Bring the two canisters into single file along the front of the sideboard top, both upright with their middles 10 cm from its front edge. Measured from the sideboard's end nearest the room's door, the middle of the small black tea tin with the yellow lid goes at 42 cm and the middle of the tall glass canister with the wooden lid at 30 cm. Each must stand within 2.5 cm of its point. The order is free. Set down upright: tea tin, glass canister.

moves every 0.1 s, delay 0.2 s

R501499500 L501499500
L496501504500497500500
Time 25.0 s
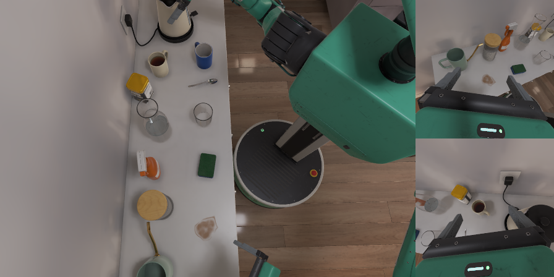C572 R464685436437576483474500597110e568704446 L512681223432564535549503587110e632690195

L487504511500493500500
L476508519500488499500
L467511525501484499500
L463512529501482499500
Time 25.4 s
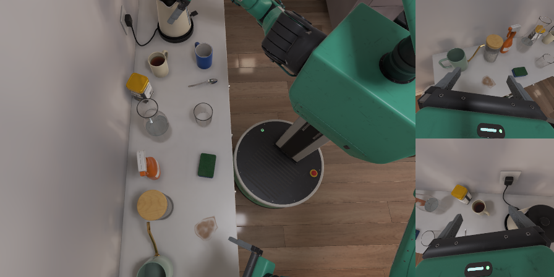C572 R464685436437576484474500597110e568704446 L507683227429565529540503592110e627691196

L463513530501481498500
L465513531501480497500
L467513532501480497500
L467513532500480498500
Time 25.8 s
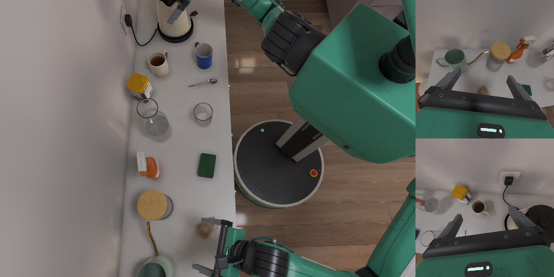C572 R464685436438576483474500597110e568704446 L491689240426567510514500599110e609695205

L467514533500481498500
L468517534500481498500
L468520533500480498500e457491531
L469521530500481499500e460478522
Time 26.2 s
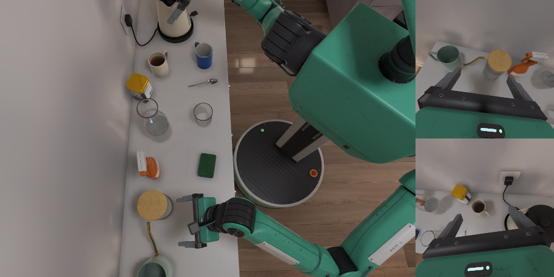C572 R464685436438576484474500597110e568704446 L477696253429570490486500599110e591697219

L472519525500483499500e463473519
L478516519501486499500e469475517
L484511514501490499500e476478513
L492506508500494500500e485485508
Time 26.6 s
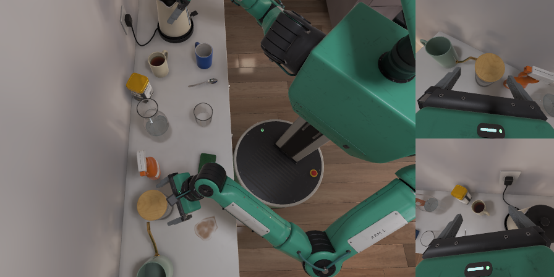C572 R464685436438576484474500597110e568704446 L464705265435571473462500593110e576688228

L498501503
hold
hold
R502499500
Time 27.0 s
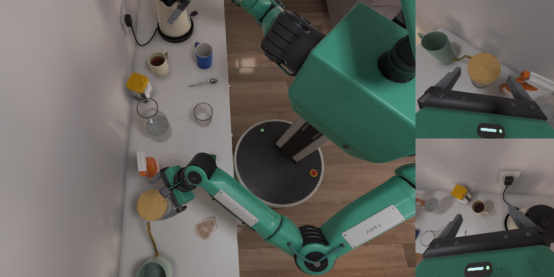C572 R464685436438576483474500597110e568704446 L462706267437571470457500590110e572684230

hold
hold
L503499500
hold
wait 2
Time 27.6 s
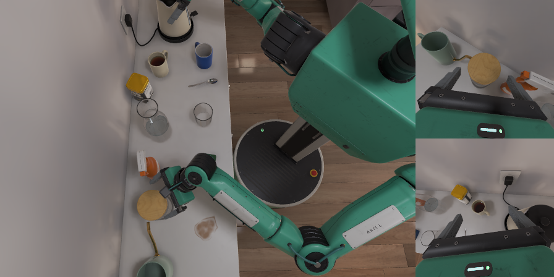C572 R464685436438576483474500597110e568704446 L462706267437571470457500590110e572684230

L498510499e498492497
L495522497e497486494
L493530495e495484495
L492531495e494485498
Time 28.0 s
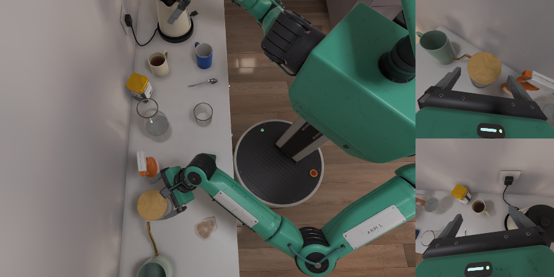C572 R464685436438576483474500597110e568704446 L461711266437571470457500590110e572681229

L491527495e493486501
L490522494e492488504
L490517494e493495507
L491512495
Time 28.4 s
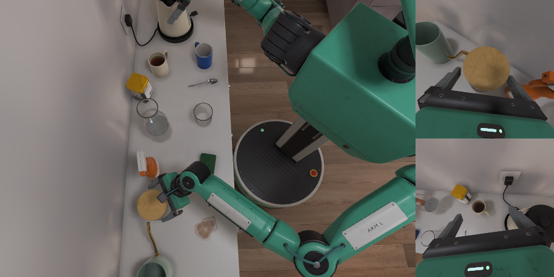C572 R464685436438576483474500597110e568704446 L456723264437571470457500590110e569675229

L493509497
L496505497
L499502498
hold
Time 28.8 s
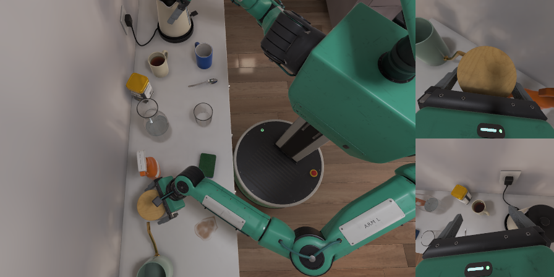C572 R464685436438576483474500597110e568704446 L453727262437571470457500590110e567676231

hold
L501498500500500500460
L501498500500500500460
L501499500500500500460
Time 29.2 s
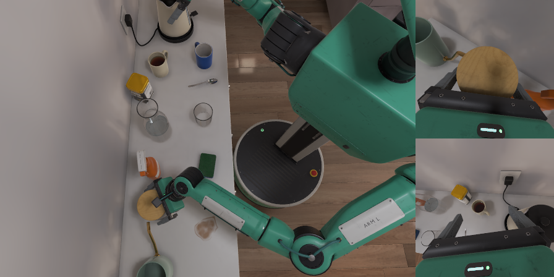C572 R464685436438576483474500597110e568704446 L453728262437571470457500590100e567676231

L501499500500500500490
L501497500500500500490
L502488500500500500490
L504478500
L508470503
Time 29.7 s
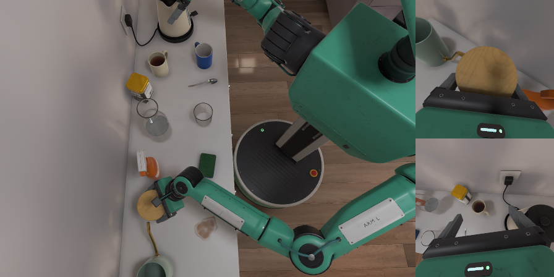C572 R464685436438576483474500597110e568704446 L453728262437571470457500590098e567676231

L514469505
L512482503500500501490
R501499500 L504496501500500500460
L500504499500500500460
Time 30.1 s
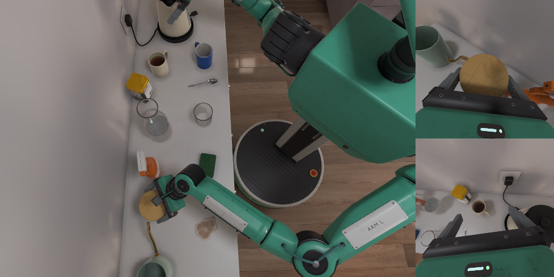C572 R464685436437576483474500597110e569704446 L456717263437571470457500590101e568672227

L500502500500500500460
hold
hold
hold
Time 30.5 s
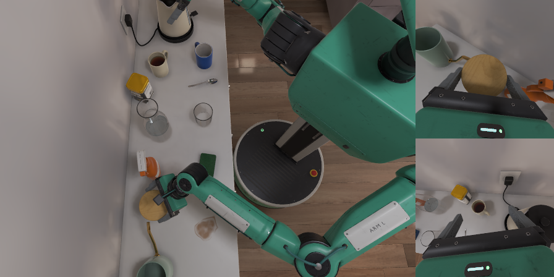C572 R464685436438576483474500597110e568704446 L456718263437571470457500590101e568672227

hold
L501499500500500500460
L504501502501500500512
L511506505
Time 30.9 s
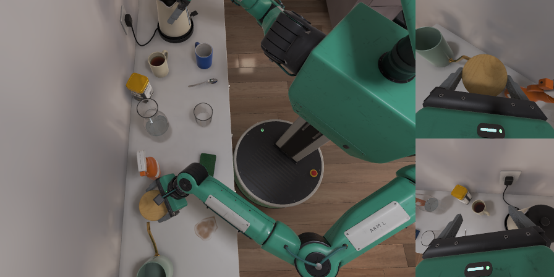C572 R464685436438576483474500597110e568704446 L456718263437571470457500590098e568672227

L512511504
L503513499
L493514496
L490513495
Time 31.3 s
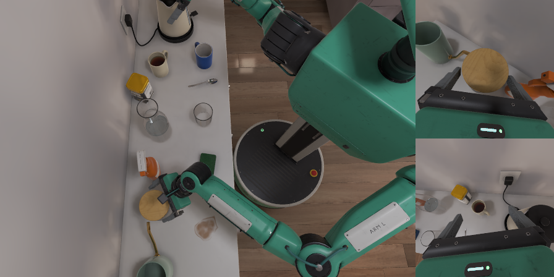C572 R464685436438576483474500597110e568704446 L459721264437572470457500590110e570675227

L492510496
L495506496
L498503498
hold
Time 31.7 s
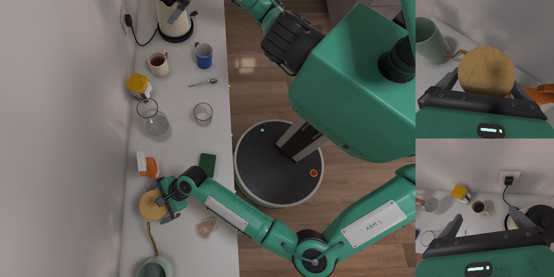C572 R464685436438576483474500597110e568704446 L455727262437572470457500590110e569676230

L501499500
L501499500499500500460
L501499500499500500460
L501498500500500500460
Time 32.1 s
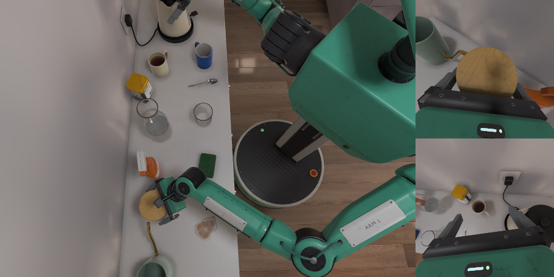C572 R464685436438576483474500597110e568704446 L454727262437572470457500590109e568677230

L501498500500500500490
L502498500500500500490
L502490500500500500490
L503479500
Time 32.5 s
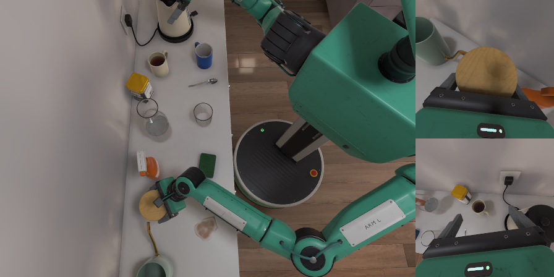C572 R464685436438576483474500597110e568704446 L454727262437571470457500590097e568677230

L508470501500500501500
L514467503
L513477503
hold
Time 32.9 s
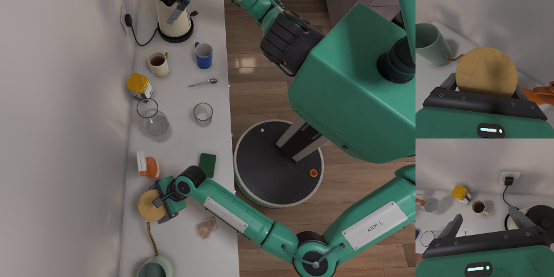C572 R464685436438576483474500597110e568704446 L457719262437572470457500590097e569673226

hold
hold
hold
L503495501
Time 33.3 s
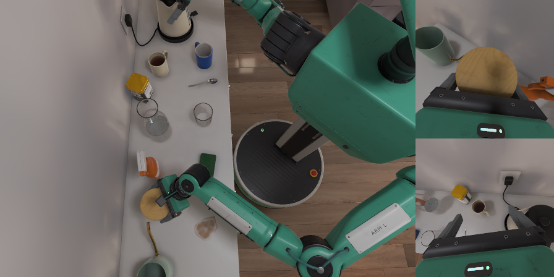C572 R464685436438576483474500597110e568704446 L458717262437572470457500590097e570672226

L504494501
hold
L503495501
hold
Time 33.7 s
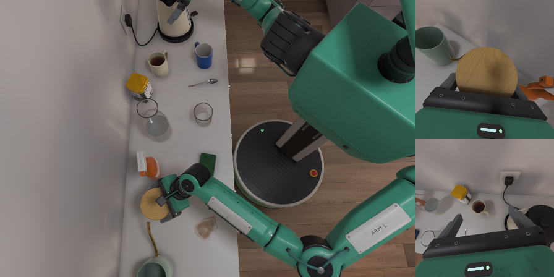C572 R464685436438576483474500597110e568704446 L458717262437572470457500590097e570672225

hold
L511488500e502494494
L521480498e508491485
L534475493e516489475
L543476486
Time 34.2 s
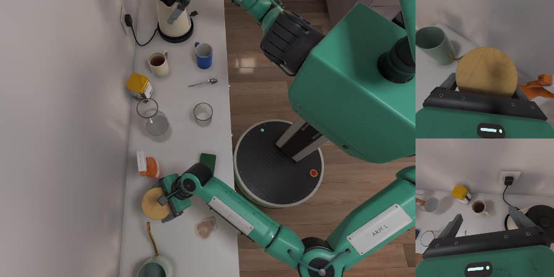C572 R464685436438576483474500597110e568704446 L462714262437572470457500590097e571670222

L547481477500499501500
L547489471
L545497468
L543503468
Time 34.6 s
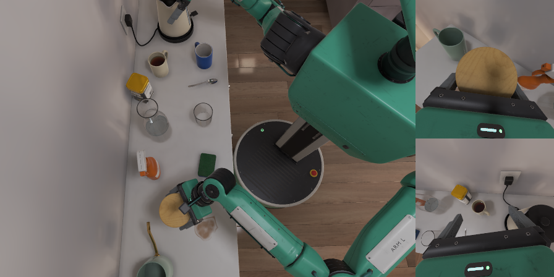C572 R464685436438576483474500597110e568704446 L479707254437572470457500590097e584668208

L539509471e539504476
R502499501 L535514474e536504480
L529517479e530506486
L524519482e526509490
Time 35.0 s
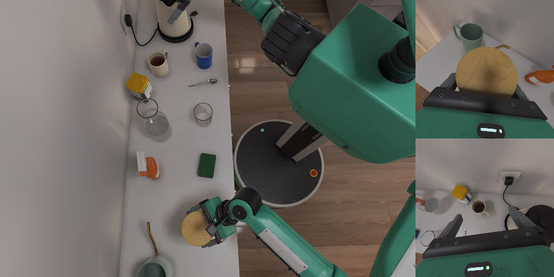C572 R464685436438576483474500597110e568704446 L495712241437572470457500590097e601670197

L518518488e520509494
L514518492e514508497
L508516496
L505514499
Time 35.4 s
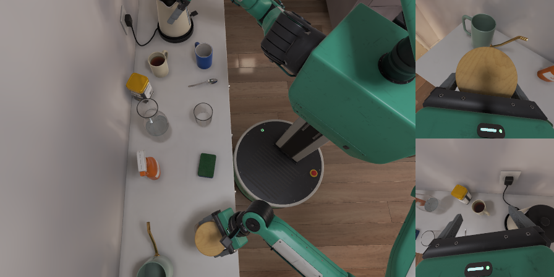C572 R464685436438576483474500597110e568704446 L502721235437571470457500590097e610674194

L502508500
L502505501
L503501500
hold
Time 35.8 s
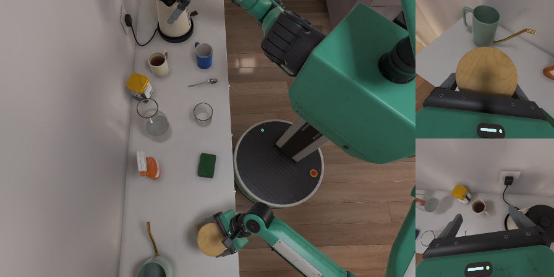C572 R464685436438576483474500597110e568704446 L502727235437572470457500590097e611677195

hold
hold
hold
L502496501499500501500
L501498500499500501512
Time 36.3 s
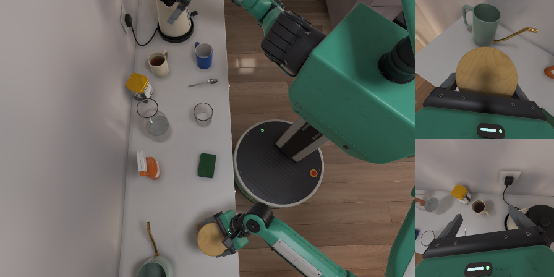C572 R464685436438576483474500597110e568704446 L503727235437572470457500590097e611678195

L501499501500500500500
hold
L502501500
hold
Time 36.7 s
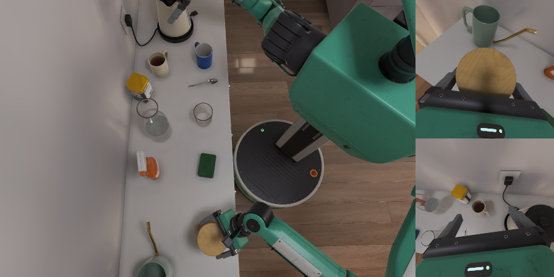C572 R464685436438576483474500597110e568704446 L502727235437571469457500590109e611678195

hold
hold
L502499500
hold
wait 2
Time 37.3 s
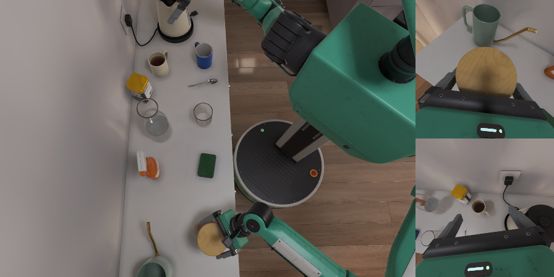C572 R464685436438576483474500597110e568704446 L503727235437572470456500590109e611678195

L500500499
hold
L501500500
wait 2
R496503491500503500500 L507492503
R490507481500507500500 L514484506
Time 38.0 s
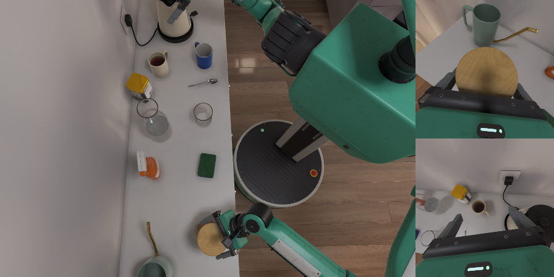C572 R464685436438576483474500597110e568704446 L502728234437572470456500590109e611678195

R483509470500511499500 L521477509e507489493
R478510463500513498500 L527472511e510487491
R476512459500514498500 L533467507e516484489
R477515458500515498500 L537465499e525482486
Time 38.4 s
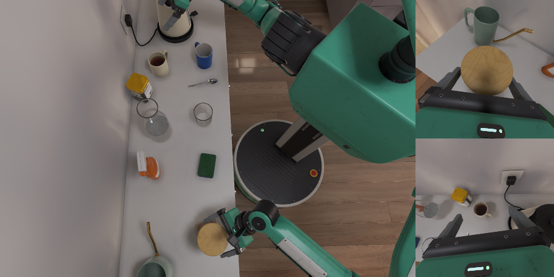C572 R458688427437577491486500599110e561705446 L509721237437571470457500590109e614674192

R479518458499515497500 L539466489e534480484
R481523459499514497500 L539467482e540479484
R484528461500513498500 L535470480500500500500e539478487
R487532464500512498500 L531475481
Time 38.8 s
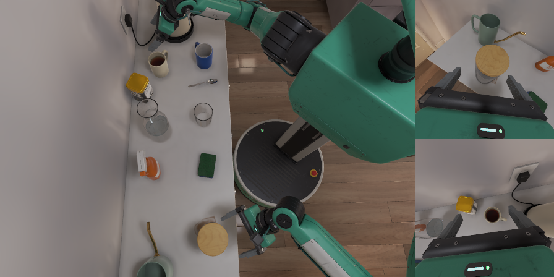C572 R448696410440580504507501600110e546705445 L523707235437571470457500590109e627666186

R489536466500512498500e473494498 L524481485
R491538468500511499500e474491500 L517486489
R494537472500510499500e475487503 L509493495
R495533476499509499500e473482504
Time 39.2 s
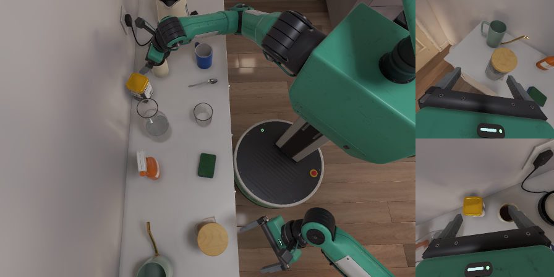C572 R442710394443581515525500597110e534704444 L535698228437571470457500590109e640660183

R496524482499507499500e474478506
R497516487499505499500e477481504 L501499500
R500507493e486488502
R501501497
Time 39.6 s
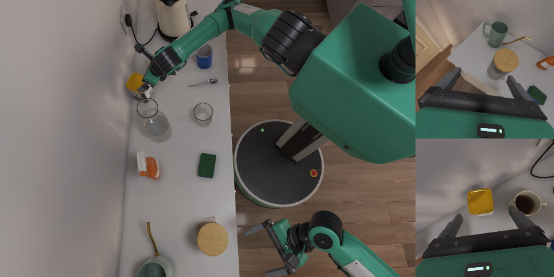C572 R439723385446582521537500593110e524696446 L536697227437572470457500590109e641659183

hold
hold
hold
hold
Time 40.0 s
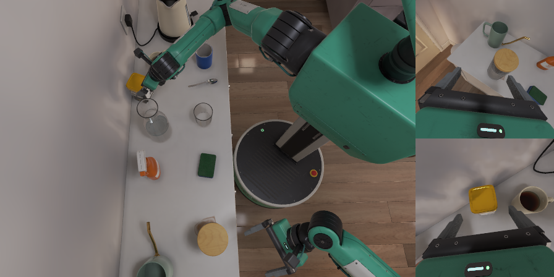C572 R439724384447582521538500593110e523695446 L536697227437572470457500590109e641659183

R502498500
R502497500
hold
R502498500
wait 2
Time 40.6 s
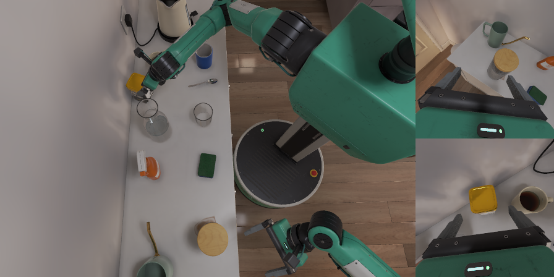C572 R439724384447582521537500593110e523695446 L536697227437572470457500590109e641659183

R500509500
R499520501
R498528501
R497531501
R496529502
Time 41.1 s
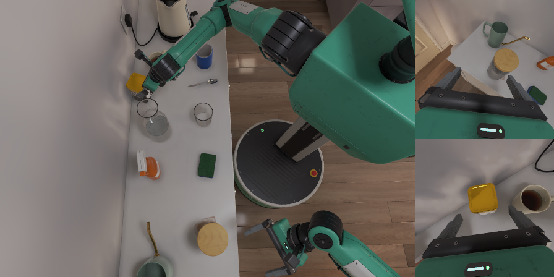C572 R438730384447582522538500593110e524697445 L536697227437572470457500590109e641659183

R495526503
R493521503
R491517503
R491513504e496500499
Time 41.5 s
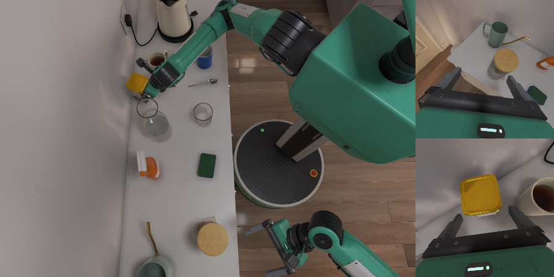C572 R436742385447582522537500593110e526699444 L536697227437572470457500590109e641659183

R493510504
R496507502
R498505501
R499502501
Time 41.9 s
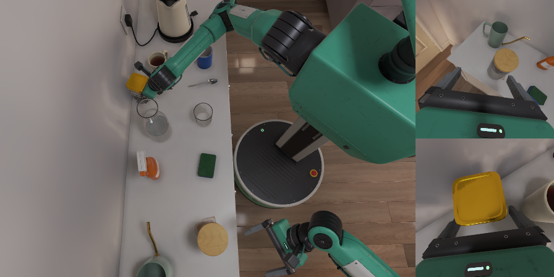C572 R432748386447582521537500593110e524700443 L536697227437572470457500590109e641659183

hold
hold
R501498500500500500460
R501499500500500500460
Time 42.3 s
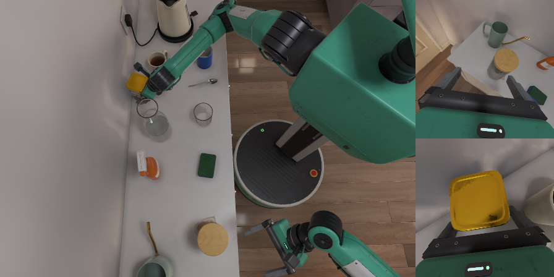C572 R431749387447582521537500593110e524700443 L536697227437571470457500590109e641659183

R501499500500500501460
R502499500500500501460
R502498500500500500490
R501499500500500500490
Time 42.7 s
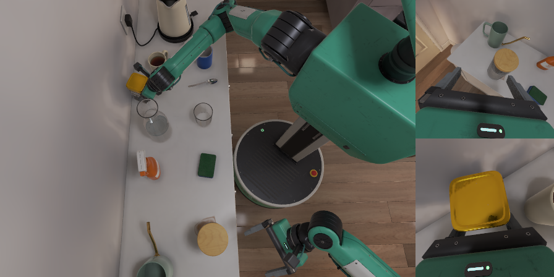C572 R431749387447582521537500593073e524700443 L536697227437572470457500590109e641659183

R501497500500500500490
R502488500
R502478500500499501500
R503473498500497501500
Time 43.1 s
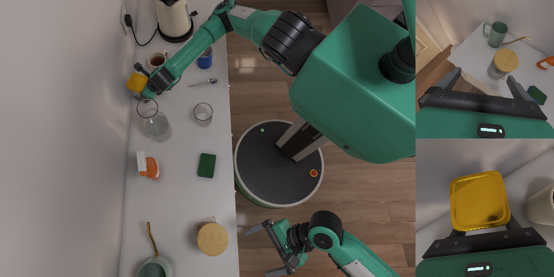C572 R431749387447582521537500593073e524700443 L536697227437572470457500590109e641659183

R505474496500497500500
R504482497500498500500
R502492499
hold
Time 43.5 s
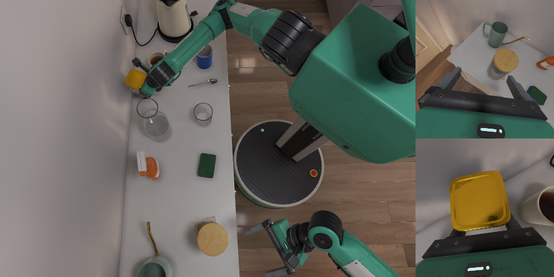C572 R432739385446582519534500594073e524697445 L536697227437571470457500590109e641659183

R501498500
R502496499500499501500
R504486496500496501500
R505473493500493501500
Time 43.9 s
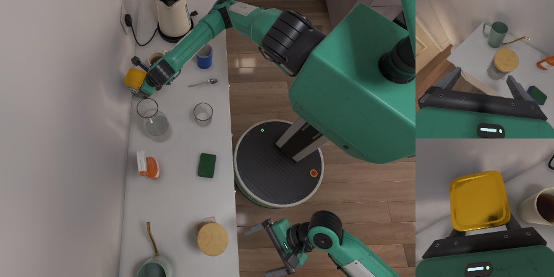C572 R432739385446582519534500594073e524697445 L536697227437572470457500590109e641659183

R507459488500488500500e494482509
R509449485500484500500
R511445484500481500500
R512445486500480501500
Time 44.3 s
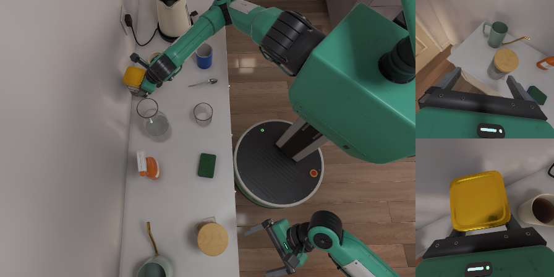C572 R434726382444582512521500598073e522691448 L536697227437572470457500590109e641659183

R513449488500480501500
R515454490500480501500
R518462492500480501500
R521470494500480500500e509496506
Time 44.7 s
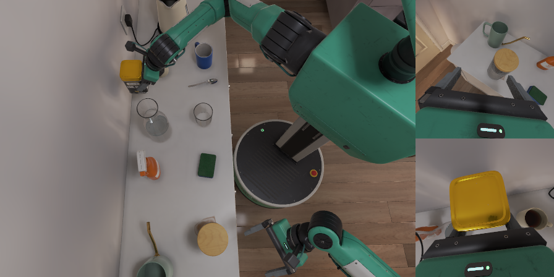C572 R439705376443582495492500600073e523687451 L536697227437572470457500590109e641659183

R524479496500480500500
R527486497500480500500
R529495498500480501500
R530502498500481501500
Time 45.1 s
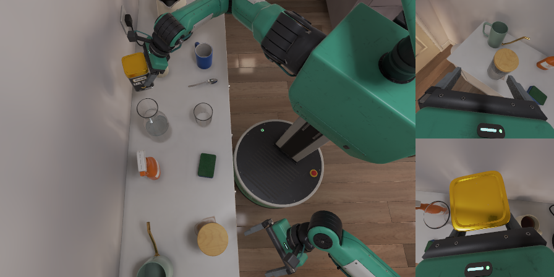C572 R447694374447582479464500593073e530687453 L536697227437572470457500590109e641659183

R531509497500481500500
R532513496500480500500
R531517494500480500500e531518495
R529519492499480500500e527521491
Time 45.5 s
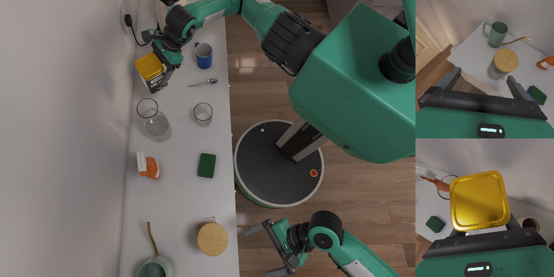C572 R460696372454582465439500579073e543691454 L536697227437571470457500590109e641659183

R527521486499480500500
R526521481500480500500
R524522472500480500500
R521522464500481500500
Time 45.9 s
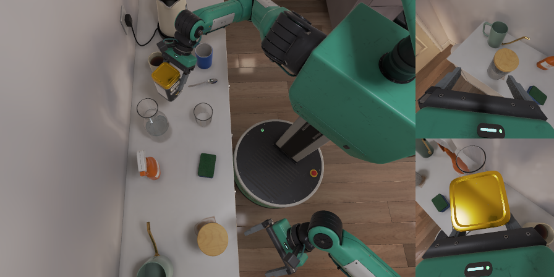C572 R471705367466582453419500558073e552697452 L536697227437572470457500590109e641659183

R520522456500482500500
R521520451499482500500
R521518449499483500500
R520516448500485500500
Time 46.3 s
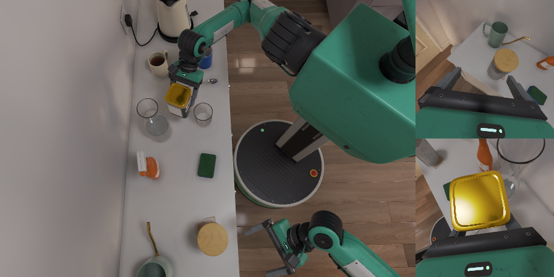C572 R479715351481582446406500533073e543697450 L536697227437572470457500590109e641659183

R519514447500488500500
R519512446499489500500
R518512446499489500500
R518511446499490500500e459520457
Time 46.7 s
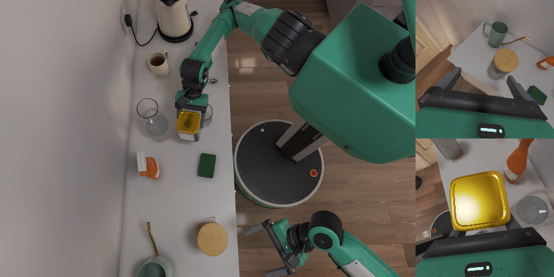C572 R487723329492582444401500513073e523700442 L536697227437572470457500590109e641659183

R517511446499493499500e468527450
R517511446499495499500e474529447
R516512447500497500500
R515513448500498500500
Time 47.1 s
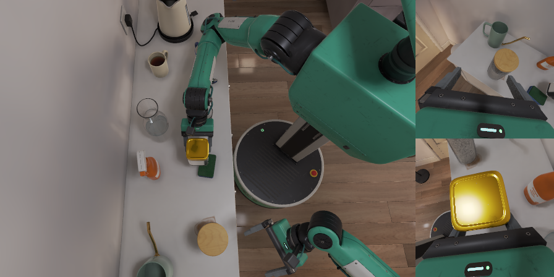C572 R494729306500582443400500500073e508709423 L536697227437572470457500590109e641659183

R514513451499498500500
R513514456
R512514462499499500500
R510515467499499500500
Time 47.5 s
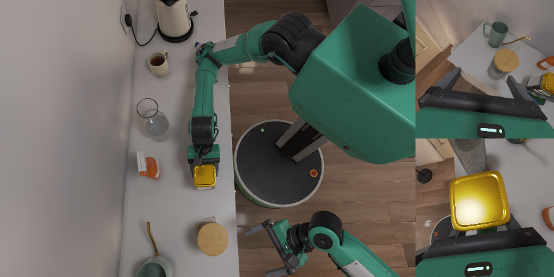C572 R500735284502582443400500496073e506722401 L536697227437572470457500590109e641659183

R508516473500499500500
R506516479500499500500
R504515488
R502515495499499500500
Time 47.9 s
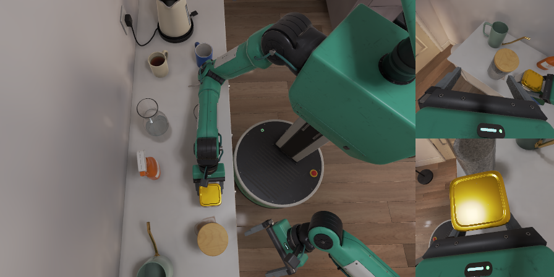C572 R504742271503582443400500494073e508727390 L536697227437572470457500590109e641659183

R501512500
R500508501e506503501
Re505502499
R501500500
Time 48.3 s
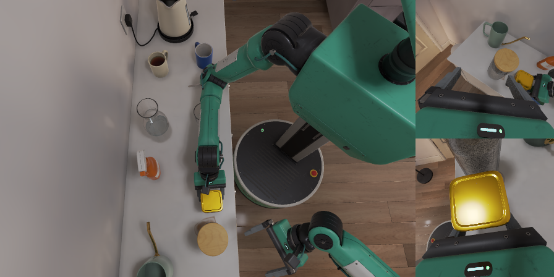C572 R504749269504582443400500493073e511728390 L536697227437571470457500590109e641659183

hold
hold
R501500500500500499537
hold
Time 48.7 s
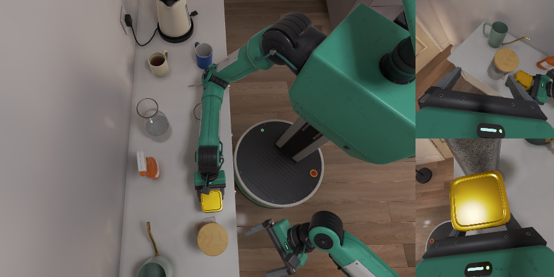C572 R504749269504582443400500493073e511728390 L536697227437571470457500590109e641659183

hold
R500499501499500500500
hold
R501499501
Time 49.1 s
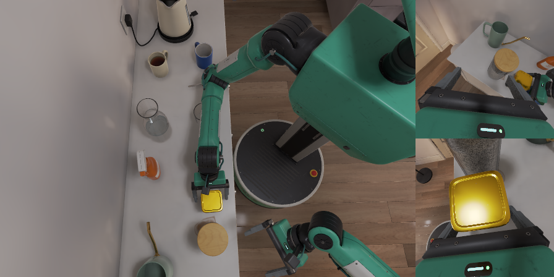C572 R504749268504582443400500493110e511728390 L536697227437572470457500590109e641659183

R501495504
R500487509
R499478516
R499472523
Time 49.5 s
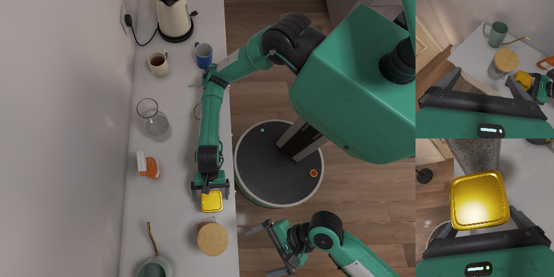C572 R504748269504582443400500493110e511727391 L536697227437571470457500590109e641659183

R498465527
R499459529
R499455523
R500456514
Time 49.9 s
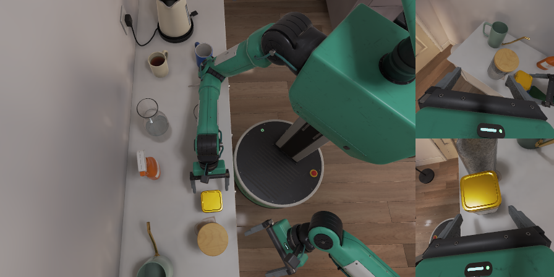C572 R503735279504582442400500493110e506722399 L536697227437571470457500590109e641659183

R500462506e485494488
R500471502
R501481501
hold
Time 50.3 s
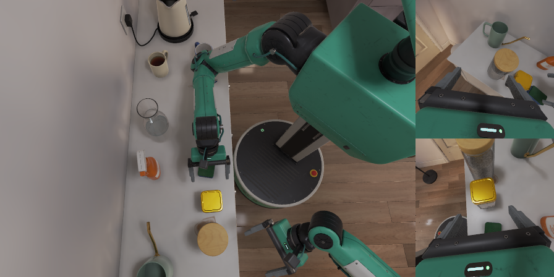C572 R503719284504582442400500493110e500719397 L536697227437571470457500590109e641659183

hold
hold
hold
hold
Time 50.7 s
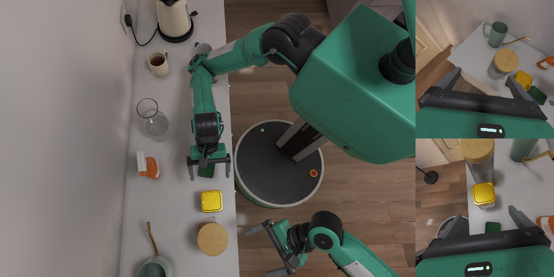C572 R503716284504582442400500493110e498718396 L536697227437571470457500590109e641659183

hold
hold
hold
hold
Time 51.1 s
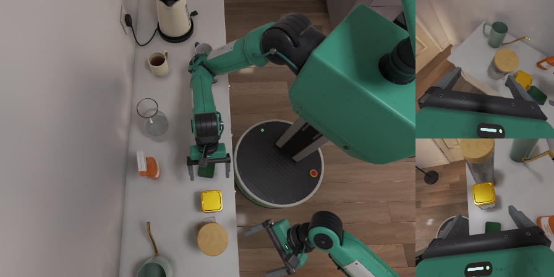C572 R503716284504582442400500493110e499718396 L536697227437571470457500590109e641659183

hold
hold
hold
hold
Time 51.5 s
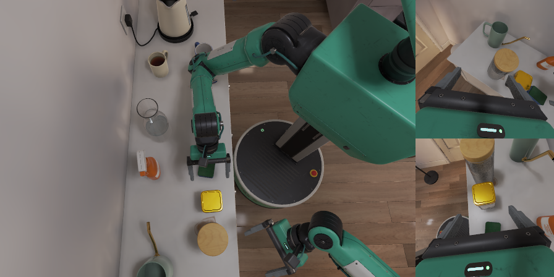C572 R503716284504582442400500493110e499718396 L536697227437571470457500590109e641659183

done
